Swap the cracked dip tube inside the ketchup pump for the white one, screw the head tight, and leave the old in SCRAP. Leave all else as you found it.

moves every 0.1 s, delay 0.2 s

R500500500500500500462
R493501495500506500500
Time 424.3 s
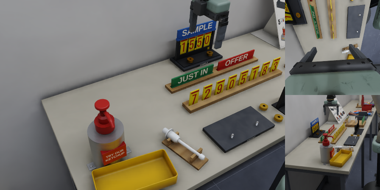C539 R548599436500600500548500412110e603533365

R483502486500516500500
R471503476500527500500
R461503467500537500500
R454504462500543500500
R452504461500545500500
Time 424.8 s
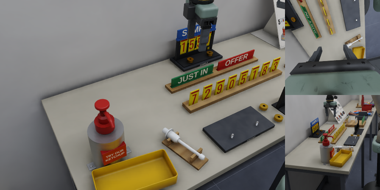C539 R539600428500600500519500402072e601533363

R453504462500545500500
R453504462500545500500
R453504461500545501500
R453505461500545501500
R454505462500545501500
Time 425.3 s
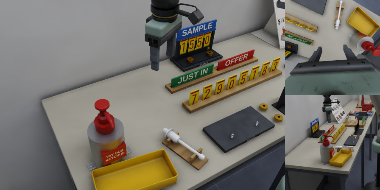C539 R512603407501600500438501422072e590536359

R453505462499545500500
R454504462499545500500
R454504463500544501500
R461504468501537501500
R471503476500528500500
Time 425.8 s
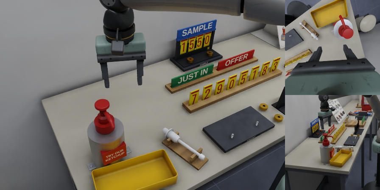C539 R486605385501600500400501497072e572545353

R483502487500517500500
R494501495
hold
hold
R500503501
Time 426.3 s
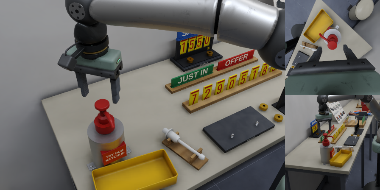C539 R475606376501600500406500533072e560553349

R500517501
R500533500
R500544499
R500546500
R500537501e497503503
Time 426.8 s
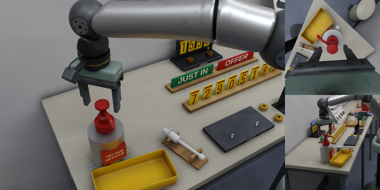C539 R475616376500600500405500532072e560553348

R500525500
R501512501
hold
hold
hold
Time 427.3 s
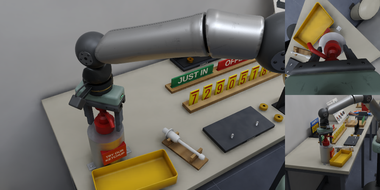C539 R475631376501600500405500532072e559554349

hold
R500500500499500501460
R500500500499500500460
R500500500500500500460
R500500499500500500490
R500500500500493500490
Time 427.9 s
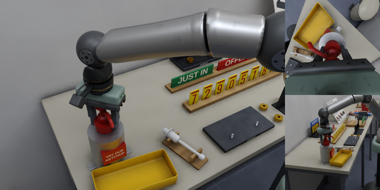C539 R475631376500600500405500532052e559554349

R500500500500481500490
R500500500500468500500
R500500499500456500500
R500500499500450500500
R500500499500449500500
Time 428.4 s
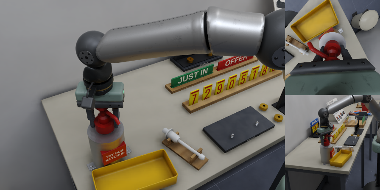C539 R475631376500600500400500505052e559554351

R500500499500449500500
R500500499500448500500
R500500500500448500500
R500500500500448500500
R500500500500449500500
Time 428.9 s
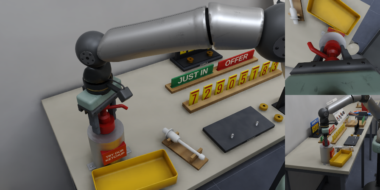C539 R475631376500600500449500414052e561553356

R500500500500449500500
R500500500500448500500
R500500500500449500500
R500500500500449500500e502503514
R500500500500448500500
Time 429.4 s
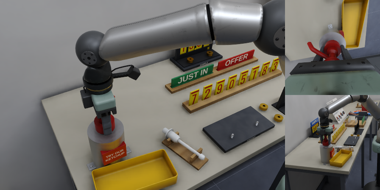C539 R475631376500600500545500411052e562553361

R500500501500448500500
R500500501500449500500
R500500501500449500500
R499500501500449500500
R499500501500449500500
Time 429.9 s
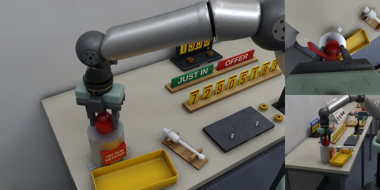C539 R475631376500600500599500489052e563555368

R499500501500449500500
R499500501500448500500
R499500501500448500500
R499500501500452500500
R499500501500458500500e500506513
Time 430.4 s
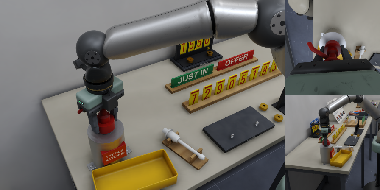C539 R475631376500600500570500571052e564557374

R499500500500471500500
R499500500500487500500
hold
hold
R499500500500501500520
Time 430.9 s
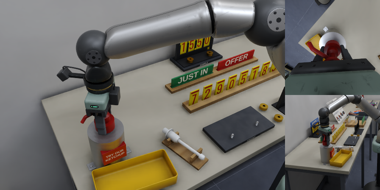C539 R475630376500600500513500599052e564559379

hold
hold
hold
R500497500
R500481500500502500500
R500464500500505500500
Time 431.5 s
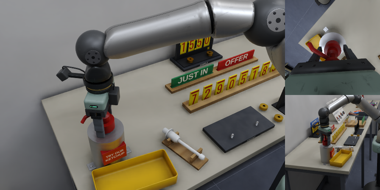C539 R475630376500600500513500599072e564559379

R500458500500507500500
R500461500500511500500
R500476500500528500500
R500493500500546499500
R500500500500553499500
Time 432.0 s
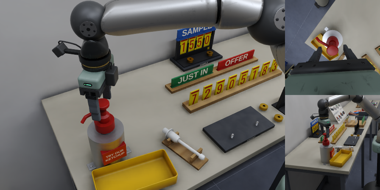C539 R475613376499600500525500597072e565556375

R500500500500554500500
R500500500500554500500
R500504500500552500500
R500519500500538500500
R500536500500523500500
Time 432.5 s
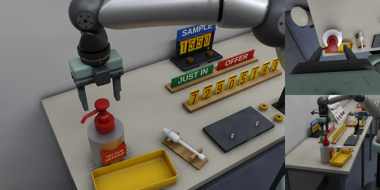C539 R475611376500600500590500543072e565554369

R499543500500515500500e497504505
R500539499500511500500
R501523500500506500500
R500507500
hold
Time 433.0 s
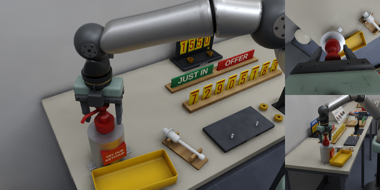C539 R475627376500600500599500489072e563555369

hold
R500500500500500500460
R501500500500500500460
R500500500500500500460
R499500500500500500490
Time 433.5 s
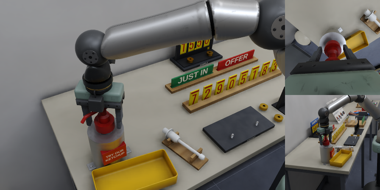C539 R475630376500600500599500485071e563555369

R499500500500497500490
R499500500500487500490
R499500500500476500500
R499500500500464500500
R499500500500456500500
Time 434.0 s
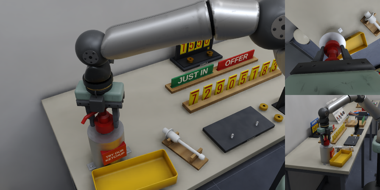C539 R475630376500600500600500494052e563555370

R499500500500452500500
R499500500500451500500
R499500500500452500500
R499500500500453500500
R499500500500457500500
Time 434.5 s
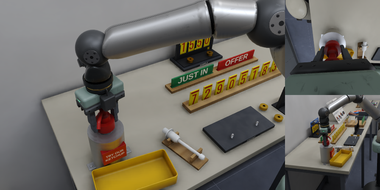C539 R475630376500600500579500561052e564557374

R499500500500465500500
R499500500500480500500
R499500500500493500500
hold
hold
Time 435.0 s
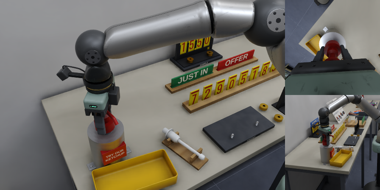C539 R475630376500600500514500599052e564559378

R499500500500500500520
hold
hold
hold
R500490500500508500500
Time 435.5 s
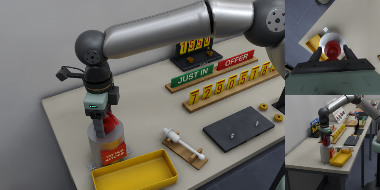C539 R475630376500600500513500599072e564559379

R500472500500522500500e503494494
R500459500500536500500e503492490
R500457500500547500500e502492485
R500468500500552500500
R500485500500553500500
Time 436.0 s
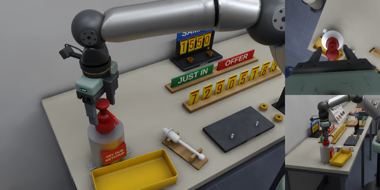C539 R474617376500600500552500585072e565557376

R500497500500553500500
R500501500500554500500
R500501500500554500500
R500500500500553500500
R500500500500553500500
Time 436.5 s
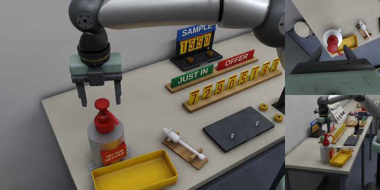C539 R475611376500600500600500499072e565554369

R500500500500554500500
R500500500500554499500
R500500500500553500500
R500500500500553500500
R501499500500554500500e499499495
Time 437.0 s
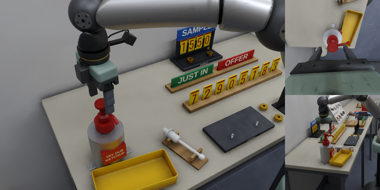C539 R475611376500600500550500413072e564552363

R500500500500554500500
R500501500500553500500
R500500499500553500500
R500500500500554500500
R500500500500554500500
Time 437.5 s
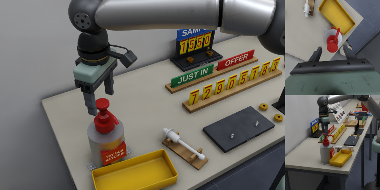C539 R475611376500600500460500408072e564552359

R499500500500553500500
R500500500500553500500
R500500500500554500500
R500500500500554500500
R500501500500553500500
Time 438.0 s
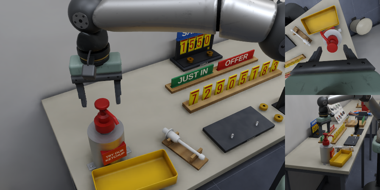C539 R475611376500600500400500498072e562552354

R500500500500553500500
R500499500500554500500
R500500500500554500500e499501495
R500500500500553500500
R500511501500544500500
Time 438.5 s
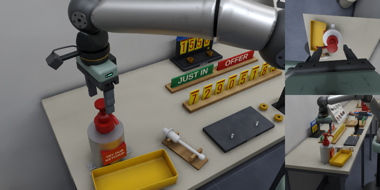C539 R475611376500600500448500585072e561552349

R500530500500529500500
R500541499500518500500
R500542500501512500500
R500531500500507500500
R500514501500503500500
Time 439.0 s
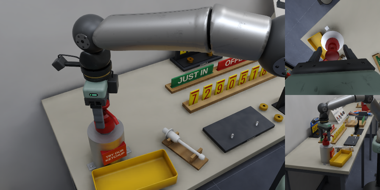C539 R475624376500600500508500600072e559554345

hold
hold
hold
R500500500500500500460
R500500499500500500460
R500500500500500500460
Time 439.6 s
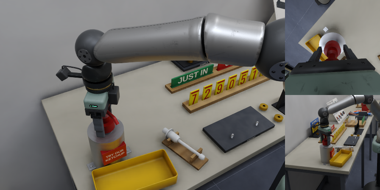C539 R475630376500600500513500599072e558555344

R500500500500500500490
R500500500500493500490
R500500500500480500490
R500500500500466500500
R500500500500454500500
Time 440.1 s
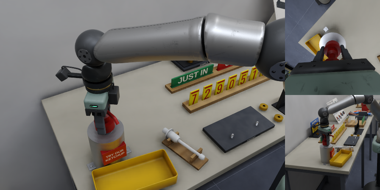C539 R475630376500600500509500600052e558555345

R500500500500448500500
R500500500500447500500
R500500500500447500500
R500500501500447500500
R500500501500447500500e504498514
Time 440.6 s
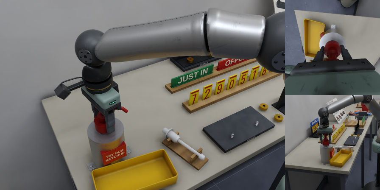C539 R475630376500600500430500571052e559554349

R500500501500447500500
R500500501500447500500
R499500501500446500500
R499500501500446500500
R499500501500447500500
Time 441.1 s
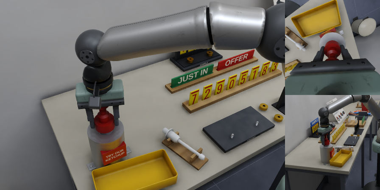C539 R475630376500600500401500487052e561553356

R499500501500447500500
R499500501500447500500
R499500500500447500500
R499500500500447500500e502503514
R499500500500447500500
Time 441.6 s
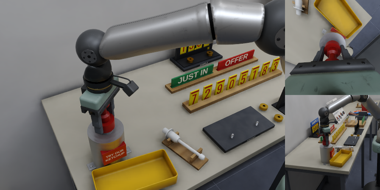C539 R475630376500600500461500408052e562553361

R499500500500446500500
R499500500500446500500
R499500500500447500500
R499500499500447500500
R499500499500447500500
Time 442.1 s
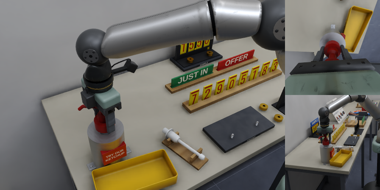C539 R475630376500600500559500419052e564555368

R499500499500446500500
R499500499500446500500e501506515
R500500499500447500500
R500500499500447500500
R500500499499446500500
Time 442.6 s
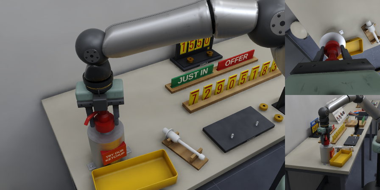C539 R475630376500600500598500520052e564557375

R500500499499447500500
R500500499500450500500
R500500499500456500500
R500500500500469500500
R500500500500486500500
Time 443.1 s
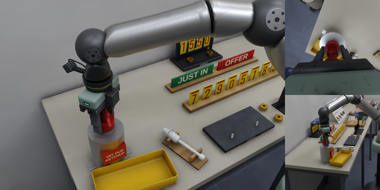C539 R475630376500600500535500594052e564560381

hold
hold
R500500500500501500520
hold
hold
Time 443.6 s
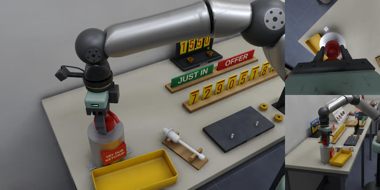C539 R475629376500600500507500600052e564561382

hold
R500497500500502500500
R500481500500515500500
R500465500500530500500
R500457499500542500500
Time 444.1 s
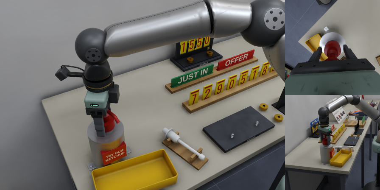C539 R475629376500600500509500600072e564561382

R500460500500550500500e500492486
R500476500500553500500
R500493501500553499500
R500500500500553499500
R500500500500554500500
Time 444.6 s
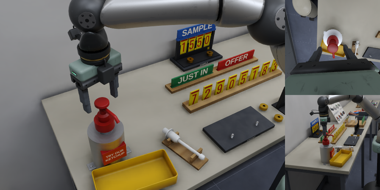C539 R475610376500600500579500561072e565556375

R500500500500554500500
R500501500500553500500
R500500500500553500500
R500499500500554500500
R500500500500554500500
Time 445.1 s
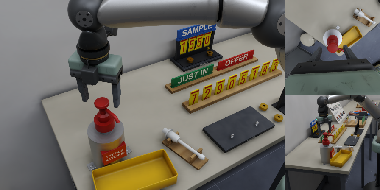C539 R475610376500600500593500463072e565554369

R500501500500553500500e500498494
R500500500500553500500
R500500500500553500500
R500500499500553500500
R500500500500554500500
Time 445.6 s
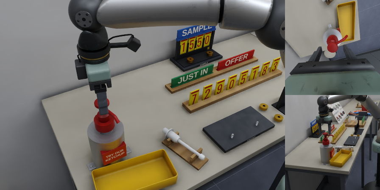C539 R475610376500600500515500401072e564552364

R500500500500554500500
R500500500500553500500
R500500500500553500500
R500500500500553500500e498500495
R500500500500554500500
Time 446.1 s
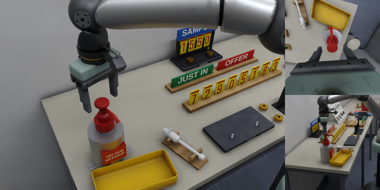C539 R475610376500600500423500436072e564552359

R500500501499554500500
R500500499499553500500
R500500500500553500500
R500500500500553500500
R500500500500554500500
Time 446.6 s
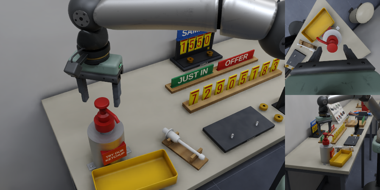C539 R475610376500600499406500534072e562552355

R500500500500554500500
R500503500500551500500
R500520500500538500500
R500537500500523500500e497502498
R500543500500515499500
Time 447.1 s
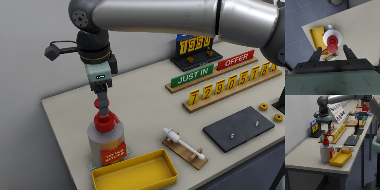C539 R475610376500600500471500596072e561552349

R501538501500512500500
R500523499
hold
R500500500500500500500
hold
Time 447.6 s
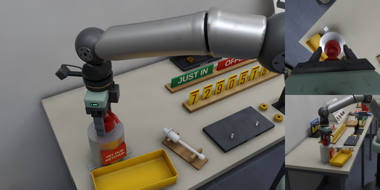C539 R475629376500600500510500599072e559554348

R500500500500500500460
R500500500500500500460
R500500500500500500460
R500500500500500500490
R500500500500498500490
R500500500500486500490
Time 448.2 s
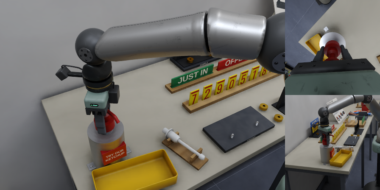C539 R475629376500600500510500599053e559554348

R500500500500473500500
R500500500500461500500
R500500500500452500500
R500500500500449500500
R500500500500448500500
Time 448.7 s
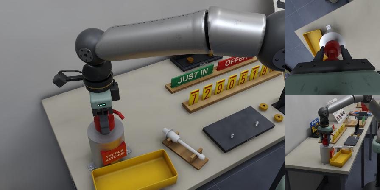C539 R475629376500600500472500596053e560554350

R500500500500448500500
R500500500500448500500e503499513
R500500500500447500500
R500500501500447500500
R500500500500448500500
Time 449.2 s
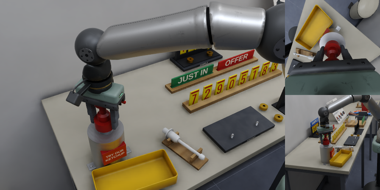C539 R475629376500600500404500528053e561553356

R499500500500448500500
R499500500500448500500
R499500500500448500500e503502513
R499500500500448500500
R499500500499448500500
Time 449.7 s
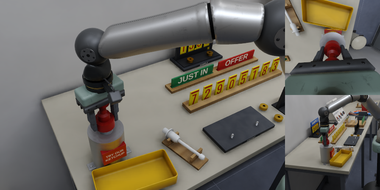C539 R475629376500600500426500433053e562553361

R499500500499448500500
R499500500500448500500
R499500500500448501500
R499500500499448500500
R499500500499448500500e501505514
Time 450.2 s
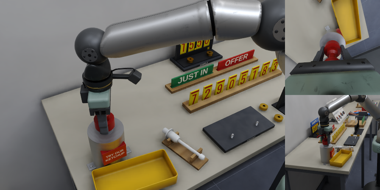C539 R475629376501600500517500401053e563554367

R499500500499448500500
R499500500499447500500
R499500499499447500500
R499500499499448500500
R499500499499448500500e501507514
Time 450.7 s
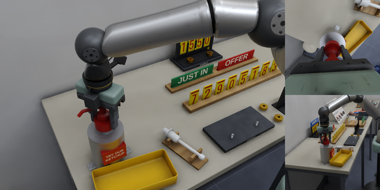C539 R475629376500600500593500462053e564556374

R500500500500448500500
R500499500500448500500
R500499499500448500500
R500499499500449500500
R500500500500454500500e499509512
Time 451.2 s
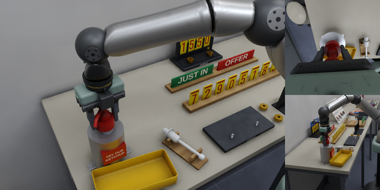C539 R475629376500600500581500558053e565559380

R500499500500462500500
R500498500500478500500
R500498499
R500499500
hold
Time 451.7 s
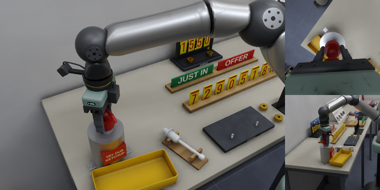C539 R475628376500600500519500598053e565563385

hold
R500482500
R501467501
R503470506500505500500
R504484515500512499500
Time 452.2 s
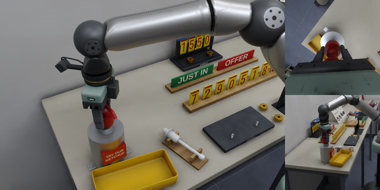C539 R475623376500600500519500598053e565562384

R509501530500523499500
R514516543500533500500
R517526551500540500500
R517532551500544500500e513502519
R516539548500545500500
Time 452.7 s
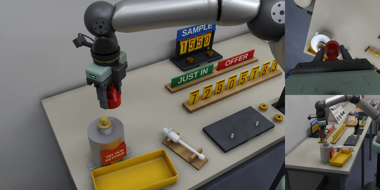C539 R479620389500600500551500586053e569559386

R515545544500546500500
R512550537501545500500
R510552531501542500500
R507550521500532500500
R504545511500521500500
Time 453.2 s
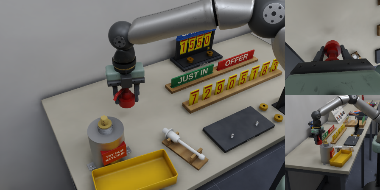C539 R488646416500600500600500509053e573563395

R501535505501510500500
R500523501
R500511500
hold
hold
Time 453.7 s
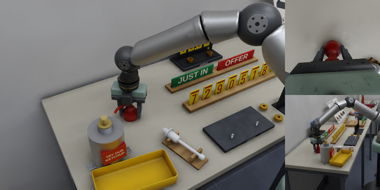C539 R489666421500600500598500481053e569570398

R500500500500500500520
hold
hold
R500500500
R500491500
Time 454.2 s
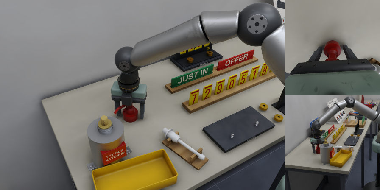C539 R489666421500600500598500481073e569570398

R500475500
R500460500e510487496
R500451499
R499452493504499499500
R495460481510498498500
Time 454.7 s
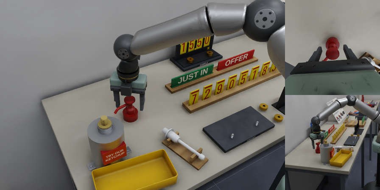C539 R489656420500600500598500481073e571566397

R492466471516498497500
R490466464521497497500
R489465459523496497470
R488465459524496496500
R488466458525496496500
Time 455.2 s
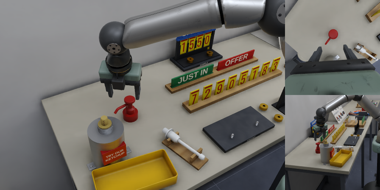C539 R486633409503597523599500485073e571554380

R487468456525496498500
R487478454526496498500e483504462
R486493452528496498500e477512462
R487507458525496498500
R490515470520497499500
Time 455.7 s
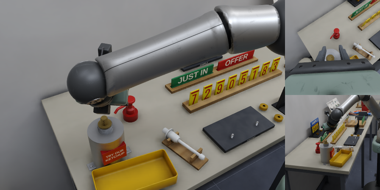C539 R479615384505575566600500493043e564551357

R494519489513498500500
R497519508506499500500
R500515519
R501512518
R501507511
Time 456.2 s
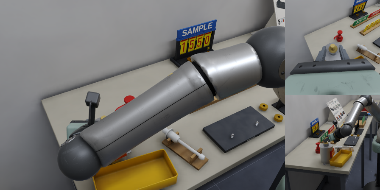C539 R475623374502550587600500498043e554559345

R500503505
hold
hold
R500500500500500499460
R500500500500500500460
R500500500500500500466
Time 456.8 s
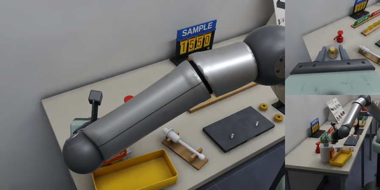C539 R475626378502550587600500498043e554559347

hold
R500497500
R500483500
R500466500
R500453500e513487501
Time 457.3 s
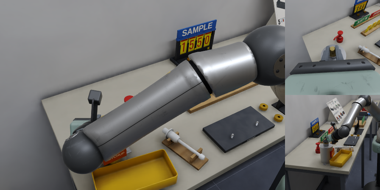C539 R475626378502550587600500498018e554559347

R500448500e513488501
R500445501e512489499
R500446500e510491497
R500450500e507494497
R500456501499501500500
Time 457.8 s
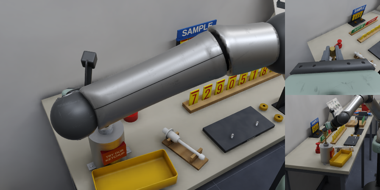C539 R475600378502550586600500498018e560553347

R501473505493506501500
R503491510486512502500
R507504513480517503500
R513509512476520505500
R518513510475521507500
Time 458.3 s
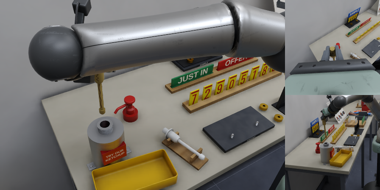C539 R476582381509560579599500488018e559553347

R521516506475521509500
R525518501475522512500
R528521496476522514500
R531524489477522516500
R531528483478522518500
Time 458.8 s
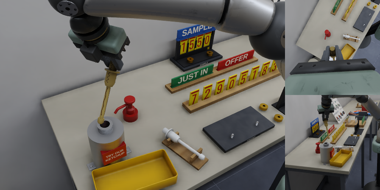C539 R486590385520591536586501450018e563553360

R530530477480523520500
R527532471481523522500
R523535466484522523500
R519539465487520522500
R513546472491516518500
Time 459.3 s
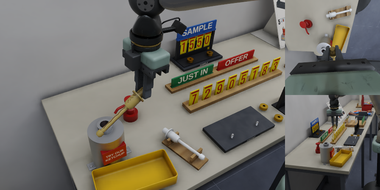C539 R502606374490599494557500418018e596534361

R507552482495511512500
R503557491498505506500
R501558497e477508526
R500550500
R500538500
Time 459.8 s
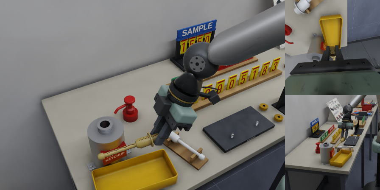C539 R508633361460591486533500406018e606531353

R500520499
R500506500
hold
hold
R501510501
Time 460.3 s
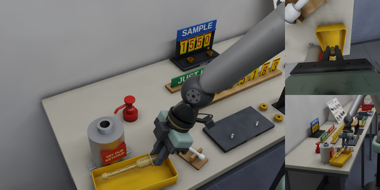C539 R508650361460590486533500406018e597534363

R501520501499499500500
R500525501
R500524501
R500520500
R501513500
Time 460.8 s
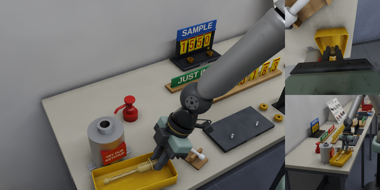C539 R508657362460590485534499406018e593537367

R501506500
hold
hold
hold
R500500500500500500524
hold
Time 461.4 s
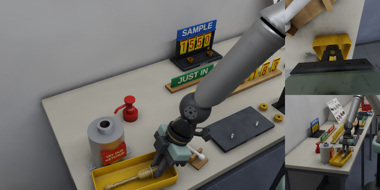C539 R509663362460590485534500406018e589540371

hold
hold
R499491500
R499475500
R501468503500502498500
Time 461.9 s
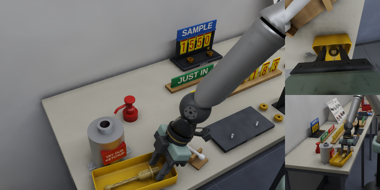C539 R509663362460590485534500406042e589540371

R503471509500504494500
R504481519498509488500
R507490531496515481500
R509496538493520476500
R510497540491522475500
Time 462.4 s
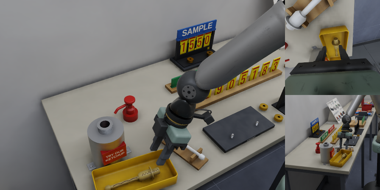C539 R510650366468594487527495404042e595535362

R509498539488523476500
R509500537486525477500
R508503535484526478500
R507506532482526480500
R505509528482524484500e484532539
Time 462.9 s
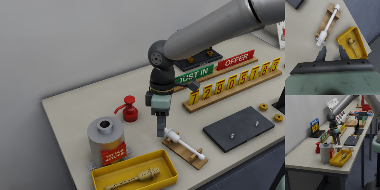C539 R514648385501597475483476404042e583543373

R503510522485521488500e490529535
R502508514490514492500e494520523
R501504506495506497500e497509509
Re499502502
hold
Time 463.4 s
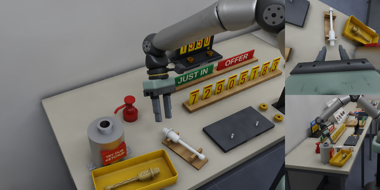C539 R517652401512581442434463434042e574559391

hold
R501511491
R502521483
R503521483
R503515489
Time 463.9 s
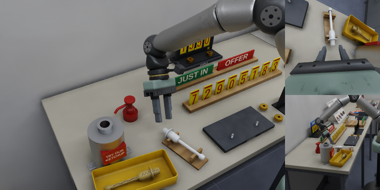C539 R517654400511580441433462436042e574559391

R501508494
hold
hold
hold
R500500500500500499460
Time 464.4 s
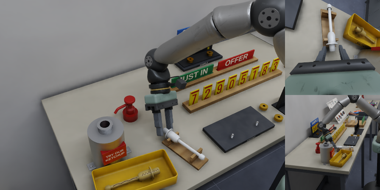C539 R518661395511580441433462436042e573560391

R500500500500500499460
R500500500500500500473
hold
R500491500
R499476500
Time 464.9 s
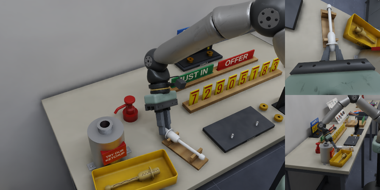C539 R518661395512580441433463436018e572560391

R492465497503496503500
R479461492506490506500
R468460486509484510500
R461460481512480514500
R460460476512478517500
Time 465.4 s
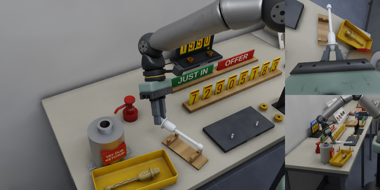C539 R514647393512583446440463429018e575554385

R461458473511477519500
R464456472510476521500
R468455470509475524500
R473457472507474525500
R478458475505475526500
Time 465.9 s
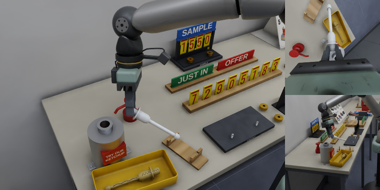C539 R491621378497595470494470405018e576546371

R483462480501476527500
R488467485498476526500e523490505
R490471492495477525500e519495513
R491475499492478524500
R491479505489479523500
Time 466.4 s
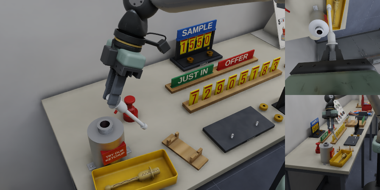C539 R481602367467588467546485412018e588539366

R490484511487479522500
R489487515486481519500
R489490517487484515500
R491494513490489510500
R496498506495495505500
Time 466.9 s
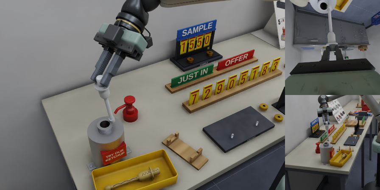C539 R476591371454560435580497440018e589545383

hold
hold
hold
R500514499500500499500
R501529499
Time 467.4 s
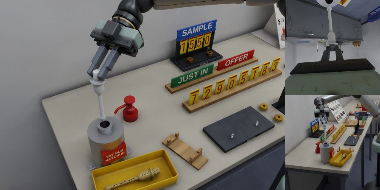C539 R473589374455550426586500449018e585551390

R500538500500500499500
R500540501
R500541500
R501539500
R501530500
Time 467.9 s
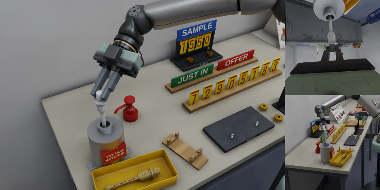C539 R473607374456550425586499449018e584554394

R500521501
R500517500
R500517500
R500517500
R500515500
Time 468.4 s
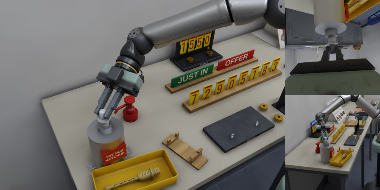C539 R474621374456550426586499449018e582559398

R500509500
hold
hold
R500501500500500499524
hold
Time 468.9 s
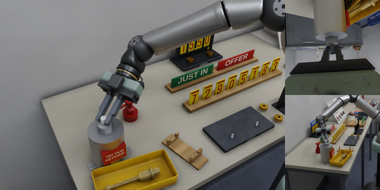C539 R474626374456550426586499449018e581561400

hold
hold
R502491503
R505477508501500500500
R508477515505499498500
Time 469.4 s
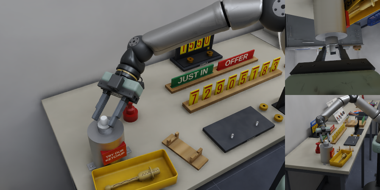C539 R474626374456550426586499449042e580561400

R510491522510495494500
R511508530517492491530
R513521537524489489500
R515526542528487488500
R515528545529487488500
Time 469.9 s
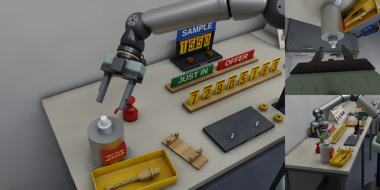C539 R479622387469569435590500456071e580558396

R515528546530487490500
R514527547532487492500
R512523543530488494500
R510518537525489496500
R507513526517492497500
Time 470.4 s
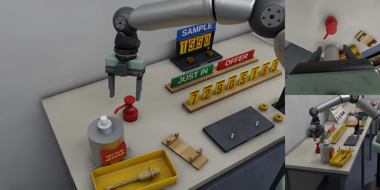C539 R486635409494596474597500477072e571560389

R503506511508497499500
hold
R500500500501500500500
hold
hold
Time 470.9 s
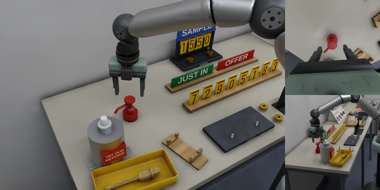C539 R490641420500600500599500488072e570558386

R500518499
R499536499
R499546500
R500547501
R500538500
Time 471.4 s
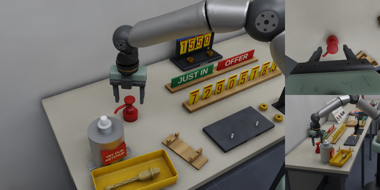C539 R489651420500600500599500488072e568560387

R500525500
R501511500
R500503500
hold
R500500500
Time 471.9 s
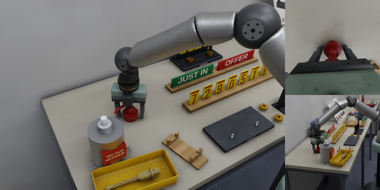C539 R489666420500600500599500488072e564567389

R500500500500500500460
R500500500500500500460
R500500500500500500460
R500500500500500500490
R500497500500499500490
R500483498500497500490
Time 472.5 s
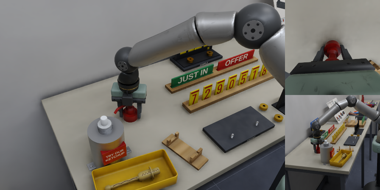C539 R489666420500600500599500488052e564566389

R498467495500494500500
R495454486500483500500
R492448477500471500500
R491444472500465500500
R490444469500462499500
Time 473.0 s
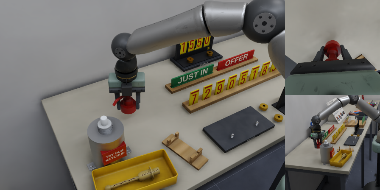C539 R488650416500600500600500509052e567561387

R488449463499460499500
R486456456499457500500
R484468449500456500500e496498489
R483480446500458500500
R484493453499466500500
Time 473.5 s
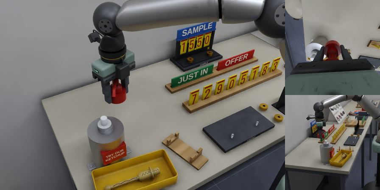C539 R481622395500600500565500576052e570554379

R488500464500476500500
R494502481500488500500
hold
hold
hold
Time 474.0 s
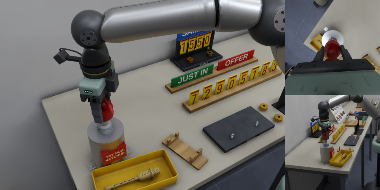C539 R475619376501600500523499597052e565556374

R499509500
R499517501
R500519501
R501516500
R500512500
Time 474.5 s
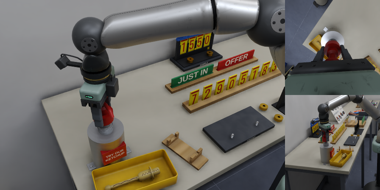C539 R475624376501600500523500597052e564557375

R500509500
hold
R500501500
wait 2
R500501500500513500500
R500501500500529500500
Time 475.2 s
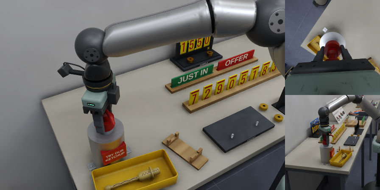C539 R475629376500600500523500597052e564558376

R500501500500541500500
R500501500500549500500
R500501500500552500500
R500501500500553500500
R500501500500553500500
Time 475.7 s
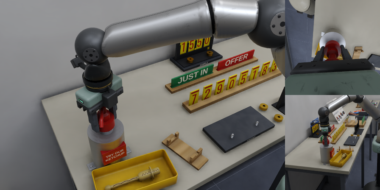C539 R475629376500600500574500568052e564556372

R500501500500553500500
R500501500500553500500
R500501500500553500500
R500501500500553500500
R500501500500553500500
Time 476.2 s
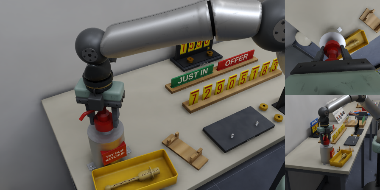C539 R475629376500600500596500472052e563554365

R500501500500553500500
R500501500500554500500e498500492
R500501500500554499500
R500501500500553499500
R500501500500553500500
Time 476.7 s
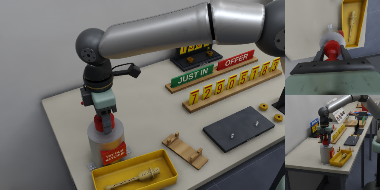C539 R475629376500600500525500403052e562553360

R500501500500553499500
R500501500500553499500
R500501500500553500500
R500501500500553500500
R500501500500553500500
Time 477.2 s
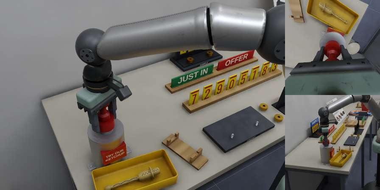C539 R475630376500600500438500422052e561553353

R500501500500553500500
R500501500500553500500
R500501500500553500500
R500501500500553500500
R500501500500554500500
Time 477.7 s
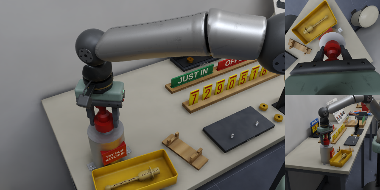C539 R475630376500600500403500523052e559554347

R500501500500554500500e496502492
R500501500500553500500
R500501500500552500500
R500501500500547500500
R500501500500538500500
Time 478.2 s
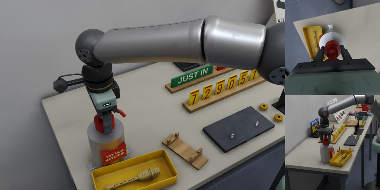C539 R475630376500600500470500595052e557555342

R500501500500522500500
hold
R500501500500501500500
hold
R500501500500500500520
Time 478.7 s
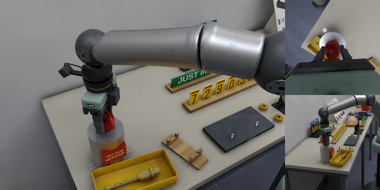C539 R475630376500600500526500597052e556557338

hold
hold
hold
R500497500500499500500
R500481500500496500500
R500464500500493500500
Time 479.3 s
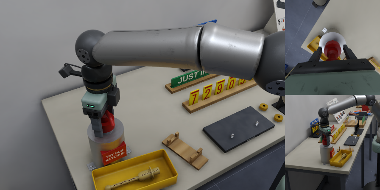C539 R475630376500600500526500597072e556557338

R500457500500491500500
R500461500500486500500
R500476500500470500500
R500492500500454500500
R499499500500447500500
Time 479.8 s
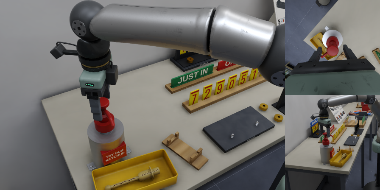C539 R475613376500600500510500599072e558554340

R500499500500445500500
R500499500500445500500
R500503500500448499500
R500520500500462499500
R500537500499477500500
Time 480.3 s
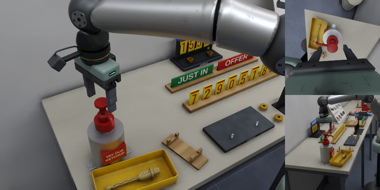C539 R475610376500600500423500564072e560553345

R500543500499485500500
R500538500500489500500
R500523500
R501507500500499500500
hold
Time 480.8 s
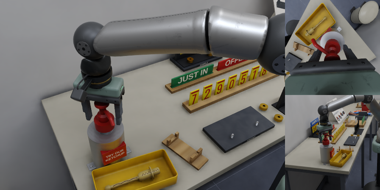C539 R475628376501600500402501521072e559554347

hold
R500499500500500500460
R500499500500500500460
R500500500500500500460
R500500500500500500490
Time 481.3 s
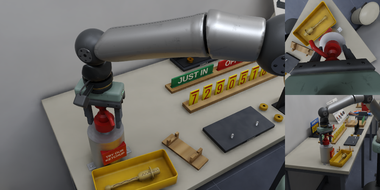C539 R475630376500600500402500520053e559554347

R500500500500502500490
R500500500500513500490
R500500500500526500500
R500500500500537500500
R500500500500545500500
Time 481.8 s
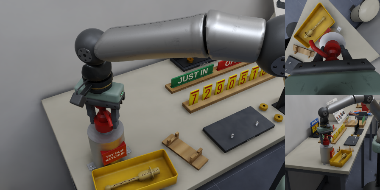C539 R475630376500600500406500534052e558554346

R500500500500549500500
R500500500501550500500
R500500500501549500500
R500500500500548500500
R500500500500543500500
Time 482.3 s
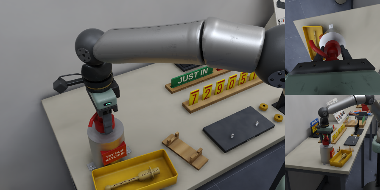C539 R475630376500600500467500594052e557556341

R500500500500536500500e499502495
R500500500500521500500
hold
hold
R500500500500500500520
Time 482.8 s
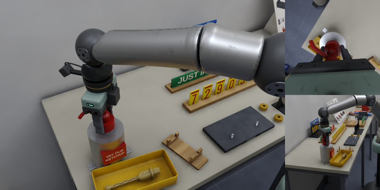C539 R475630376500600500528500596052e555557338

hold
hold
hold
R500497500500497500500
R500481500500485500500
R500464500500470500500
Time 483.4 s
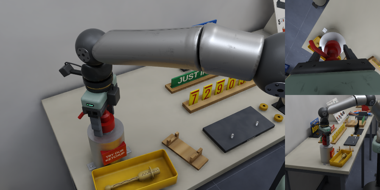C539 R475630376500600500528500596072e555557338

R500457500500458500500
R500461500500450500500
R500477500500447500500
R500493500500447500500
R499500500500447500500
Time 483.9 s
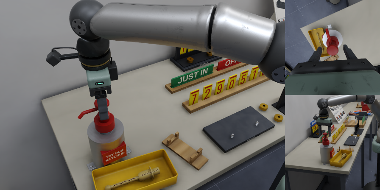C539 R475614376500600500477500597072e559554342

R500500500500446500500
R500500500500446500500
R500500500500447500500
R500500500500447500500
R500500500500446500500
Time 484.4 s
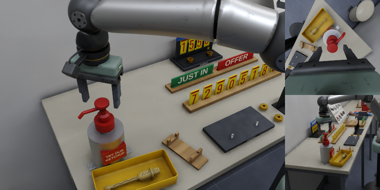C539 R475610376500600500402500519072e560552347

R500500500500446500500
R500500500500447500500
R500500500500447499500
R500500500500447499500
R500501500500447500500
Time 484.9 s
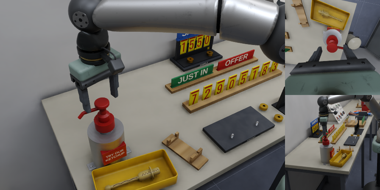C539 R475610376500600500434500425072e562552352

R501500500500446500500
R500500500500446500500
R500500500499447500500
R500500500500447500500
R500500500500446500500
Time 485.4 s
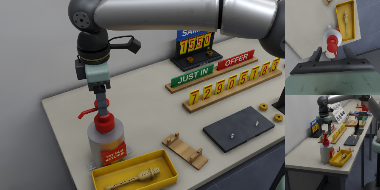C539 R475610376500600500531500405072e563552356

R500500500500446500500
R500500501500447500500
R500500500500447500500
R500500500500446500500
R500500500500446500500
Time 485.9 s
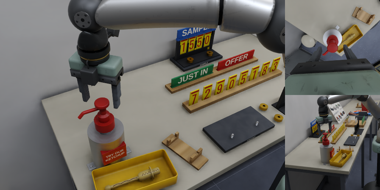C539 R475610376500600500595500468072e564552361

R500500500500447500500e502503512
R500500500500447500500
R500503500500449500500
R500520500500463500500
R500537500499478500500
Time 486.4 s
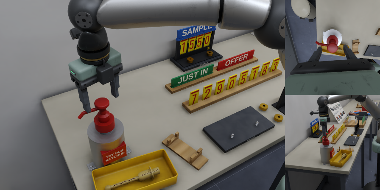C539 R475610376500600500569500573072e565553367

R500543500499486500500
R500538499500490500500
R500523500500495500500
hold
hold
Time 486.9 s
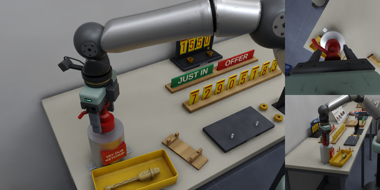C539 R475626376500600500531500595072e564556371

hold
R500500500500500500460
R500500500500500500460
R500500500500500500460
R500500500500500500490
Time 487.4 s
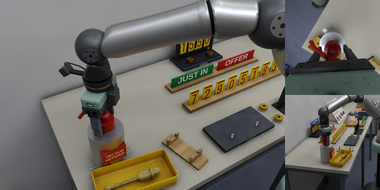C539 R475630376500600500528500596061e564556371

R500500500500502500490
R500500500500514500490
R500500500500527500500
R500500500500540500500
R500500500500549500500
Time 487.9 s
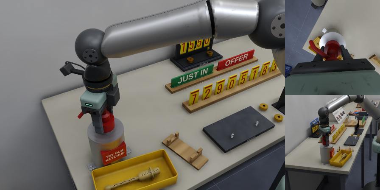C539 R475630376500600500532500595052e564556371

R500500500501553500500
R500500500501553500500
R500500500500553500500
R500500500500554500500
R500500500500553500500
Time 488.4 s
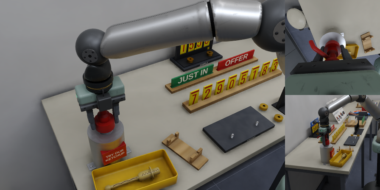C539 R475630376500600500596500528052e563554365

R500500500500553500500
R500500500500553499500
R500500500500553499500
R500500500500554500500
R500500500500554500500
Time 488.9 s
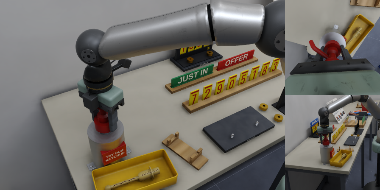C539 R475630376500600500573500432052e562553359

R500500500500553500500
R500500500500553500500
R500500500500553500500
R500500500500553500500
R500500500500553500500
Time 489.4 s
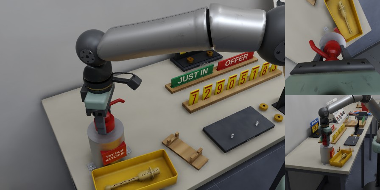C539 R475630376500600500489500401052e560553352

R500500500500553500500
R500500500500554500500
R500500500500554500500
R500500500500553500500
R500500500500553500500
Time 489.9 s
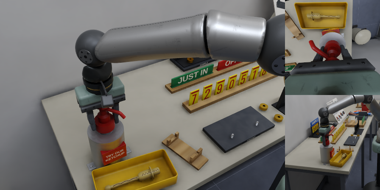C539 R475630376500600500409500459052e558554346

R500500500500553500500
R500500500500553500500
R500500500500553500500
R500500500500553500500
R500500500500553500500
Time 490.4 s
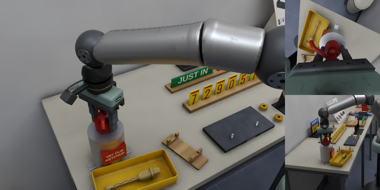C539 R475630376500600500418500557052e556556340

R500500500500552500500e497503492
R500500500500547500500
R500500500500539500500
R500500500500523500500
hold
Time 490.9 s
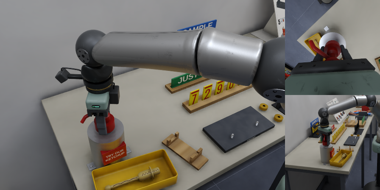C539 R475630376500600500513500599052e554559335

hold
R500500500500500500520
hold
hold
hold
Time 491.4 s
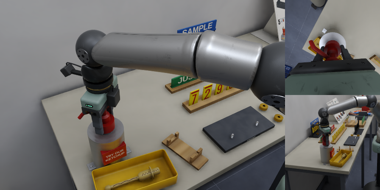C539 R475630376500600500533500594064e554559334

R500497500500497500500
R500481500500484500500
R500465500500470500500
R500458500500458500500
R500460500500450500500
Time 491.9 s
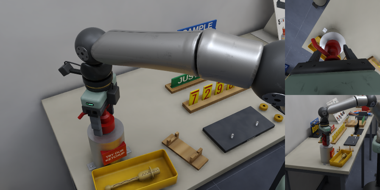C539 R475627376500600500522500598072e555558335

R500475500500447500500
R500493500500447500500
R500501500500447500500
R500501500500447500500
R500500500500447500500
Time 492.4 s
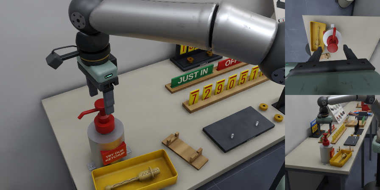C539 R475611376500600500443500582072e558554342

R500500500500446500500
R500500500500446500500
R500500500500447500500
R500500500500447500500
R500500500500446500500
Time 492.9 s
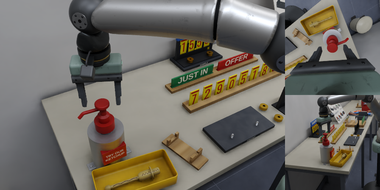C539 R475611376500600500400500493072e560552346

R500500500500446500500
R500500500500447500500
R500500500500447500500
R500500500500447500500
R500500500500447500500
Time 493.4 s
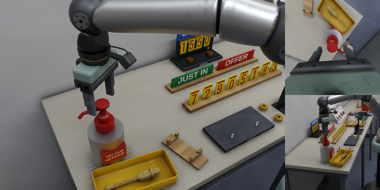C539 R475611376500600500465500406072e562552351

R500500500500446500500
R500500500500446500500
R500500500500447500500
R500500500500447500500
R500500500500446500500
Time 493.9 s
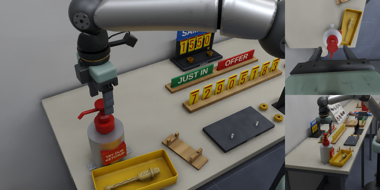C539 R475611376500600500563500422072e563552356

R500500500500446500500
R500500500500447500500
R500500500500447500500
R500500500500446500500
R500500500500446500500
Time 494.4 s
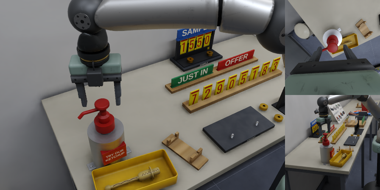C539 R475611376500600500599500515072e564552361

R500503500500450500500
R500520500500464500500
R500538500499479500500
R500543500499487500500
R500538500500491501500
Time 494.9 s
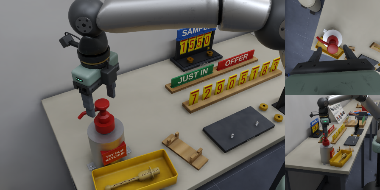C539 R475613376500600501552499585072e564553365

R500522500500495501500
hold
hold
hold
R500500500500500500460
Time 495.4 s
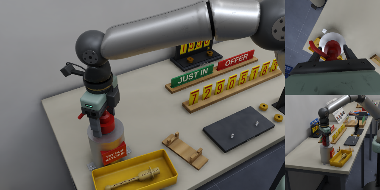C539 R475630376500600500534500594072e563555368

R500500500500500500460
R500500500500500500460
R500500500500500500490
R500500500500503500490
R500500500500514500490
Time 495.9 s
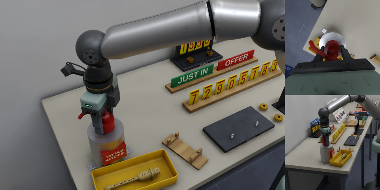C539 R475630376500600500534500594052e563555368

R500500500500526500500
R500500500500539500500
R500500500500548500500
R500500500500551500500
R500500500500551500500
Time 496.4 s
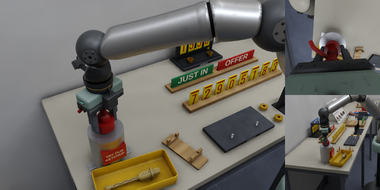C539 R475630376500600500574500568052e563554365

R500500499500551500500
R500500499500552500500
R500500500500552500500
R500500500500552500500
R500500500500552500500
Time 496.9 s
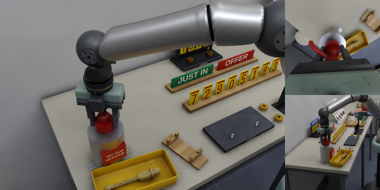C539 R475631376500600500597500474052e562553359

R500500500500551499500
R500500500500551499500
R500500500500552500500
R500500500500552500500
R500500500500552500500
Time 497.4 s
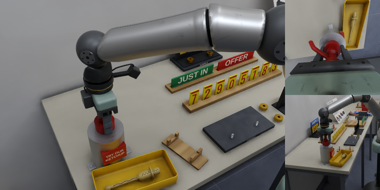C539 R475631376500600500531500405052e561553353

R499500500500552500500
R500500500500551500500
R500500500500551500500
R500500500500552500500
R500500500500552500500
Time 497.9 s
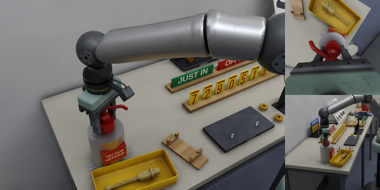C539 R475631376500600500437500423052e559554347

R500500500500552500500
R500500500500552500500
R500500500500550500500
R500500500500542500500
R500500500500533500500
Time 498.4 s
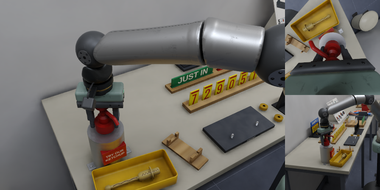C539 R475631376500600500401500512052e557556342

R500500500500520500500
R500500500500509500490
R500500500500504500490
R500500500500503500490
hold
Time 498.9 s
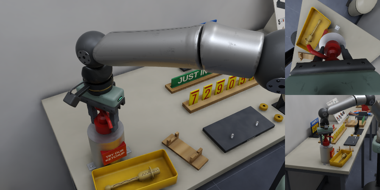C539 R475631376500600500412500548053e556557339

hold
R500500500500502500519
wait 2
R500501500
R500493500500501500538
R500479500
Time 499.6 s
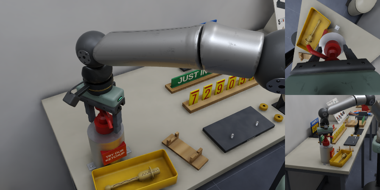C539 R475631376500600500413500549072e556557339

R500464500
R500454500
R500449500
R500447500
R500453501
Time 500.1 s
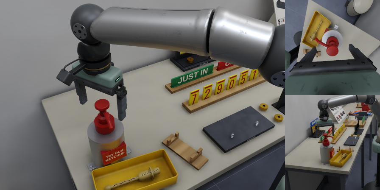C539 R475613376500600500413500550110e558555340

R500464500
R500478500
R500491500
hold
hold
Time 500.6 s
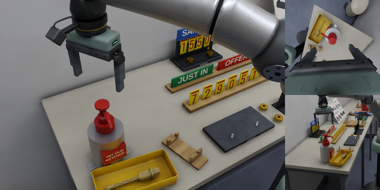C539 R475594376500600500414500550110e557555344

hold
hold
hold
hold
hold
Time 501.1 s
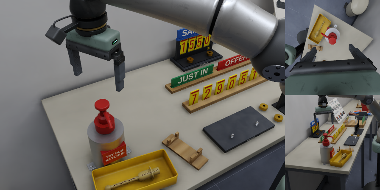C539 R475594376500600500414500550110e557556345

hold
hold
hold
hold
hold
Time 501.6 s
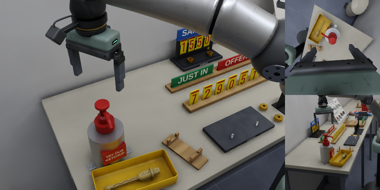C539 R475594376500600500414500550110e557556345

done
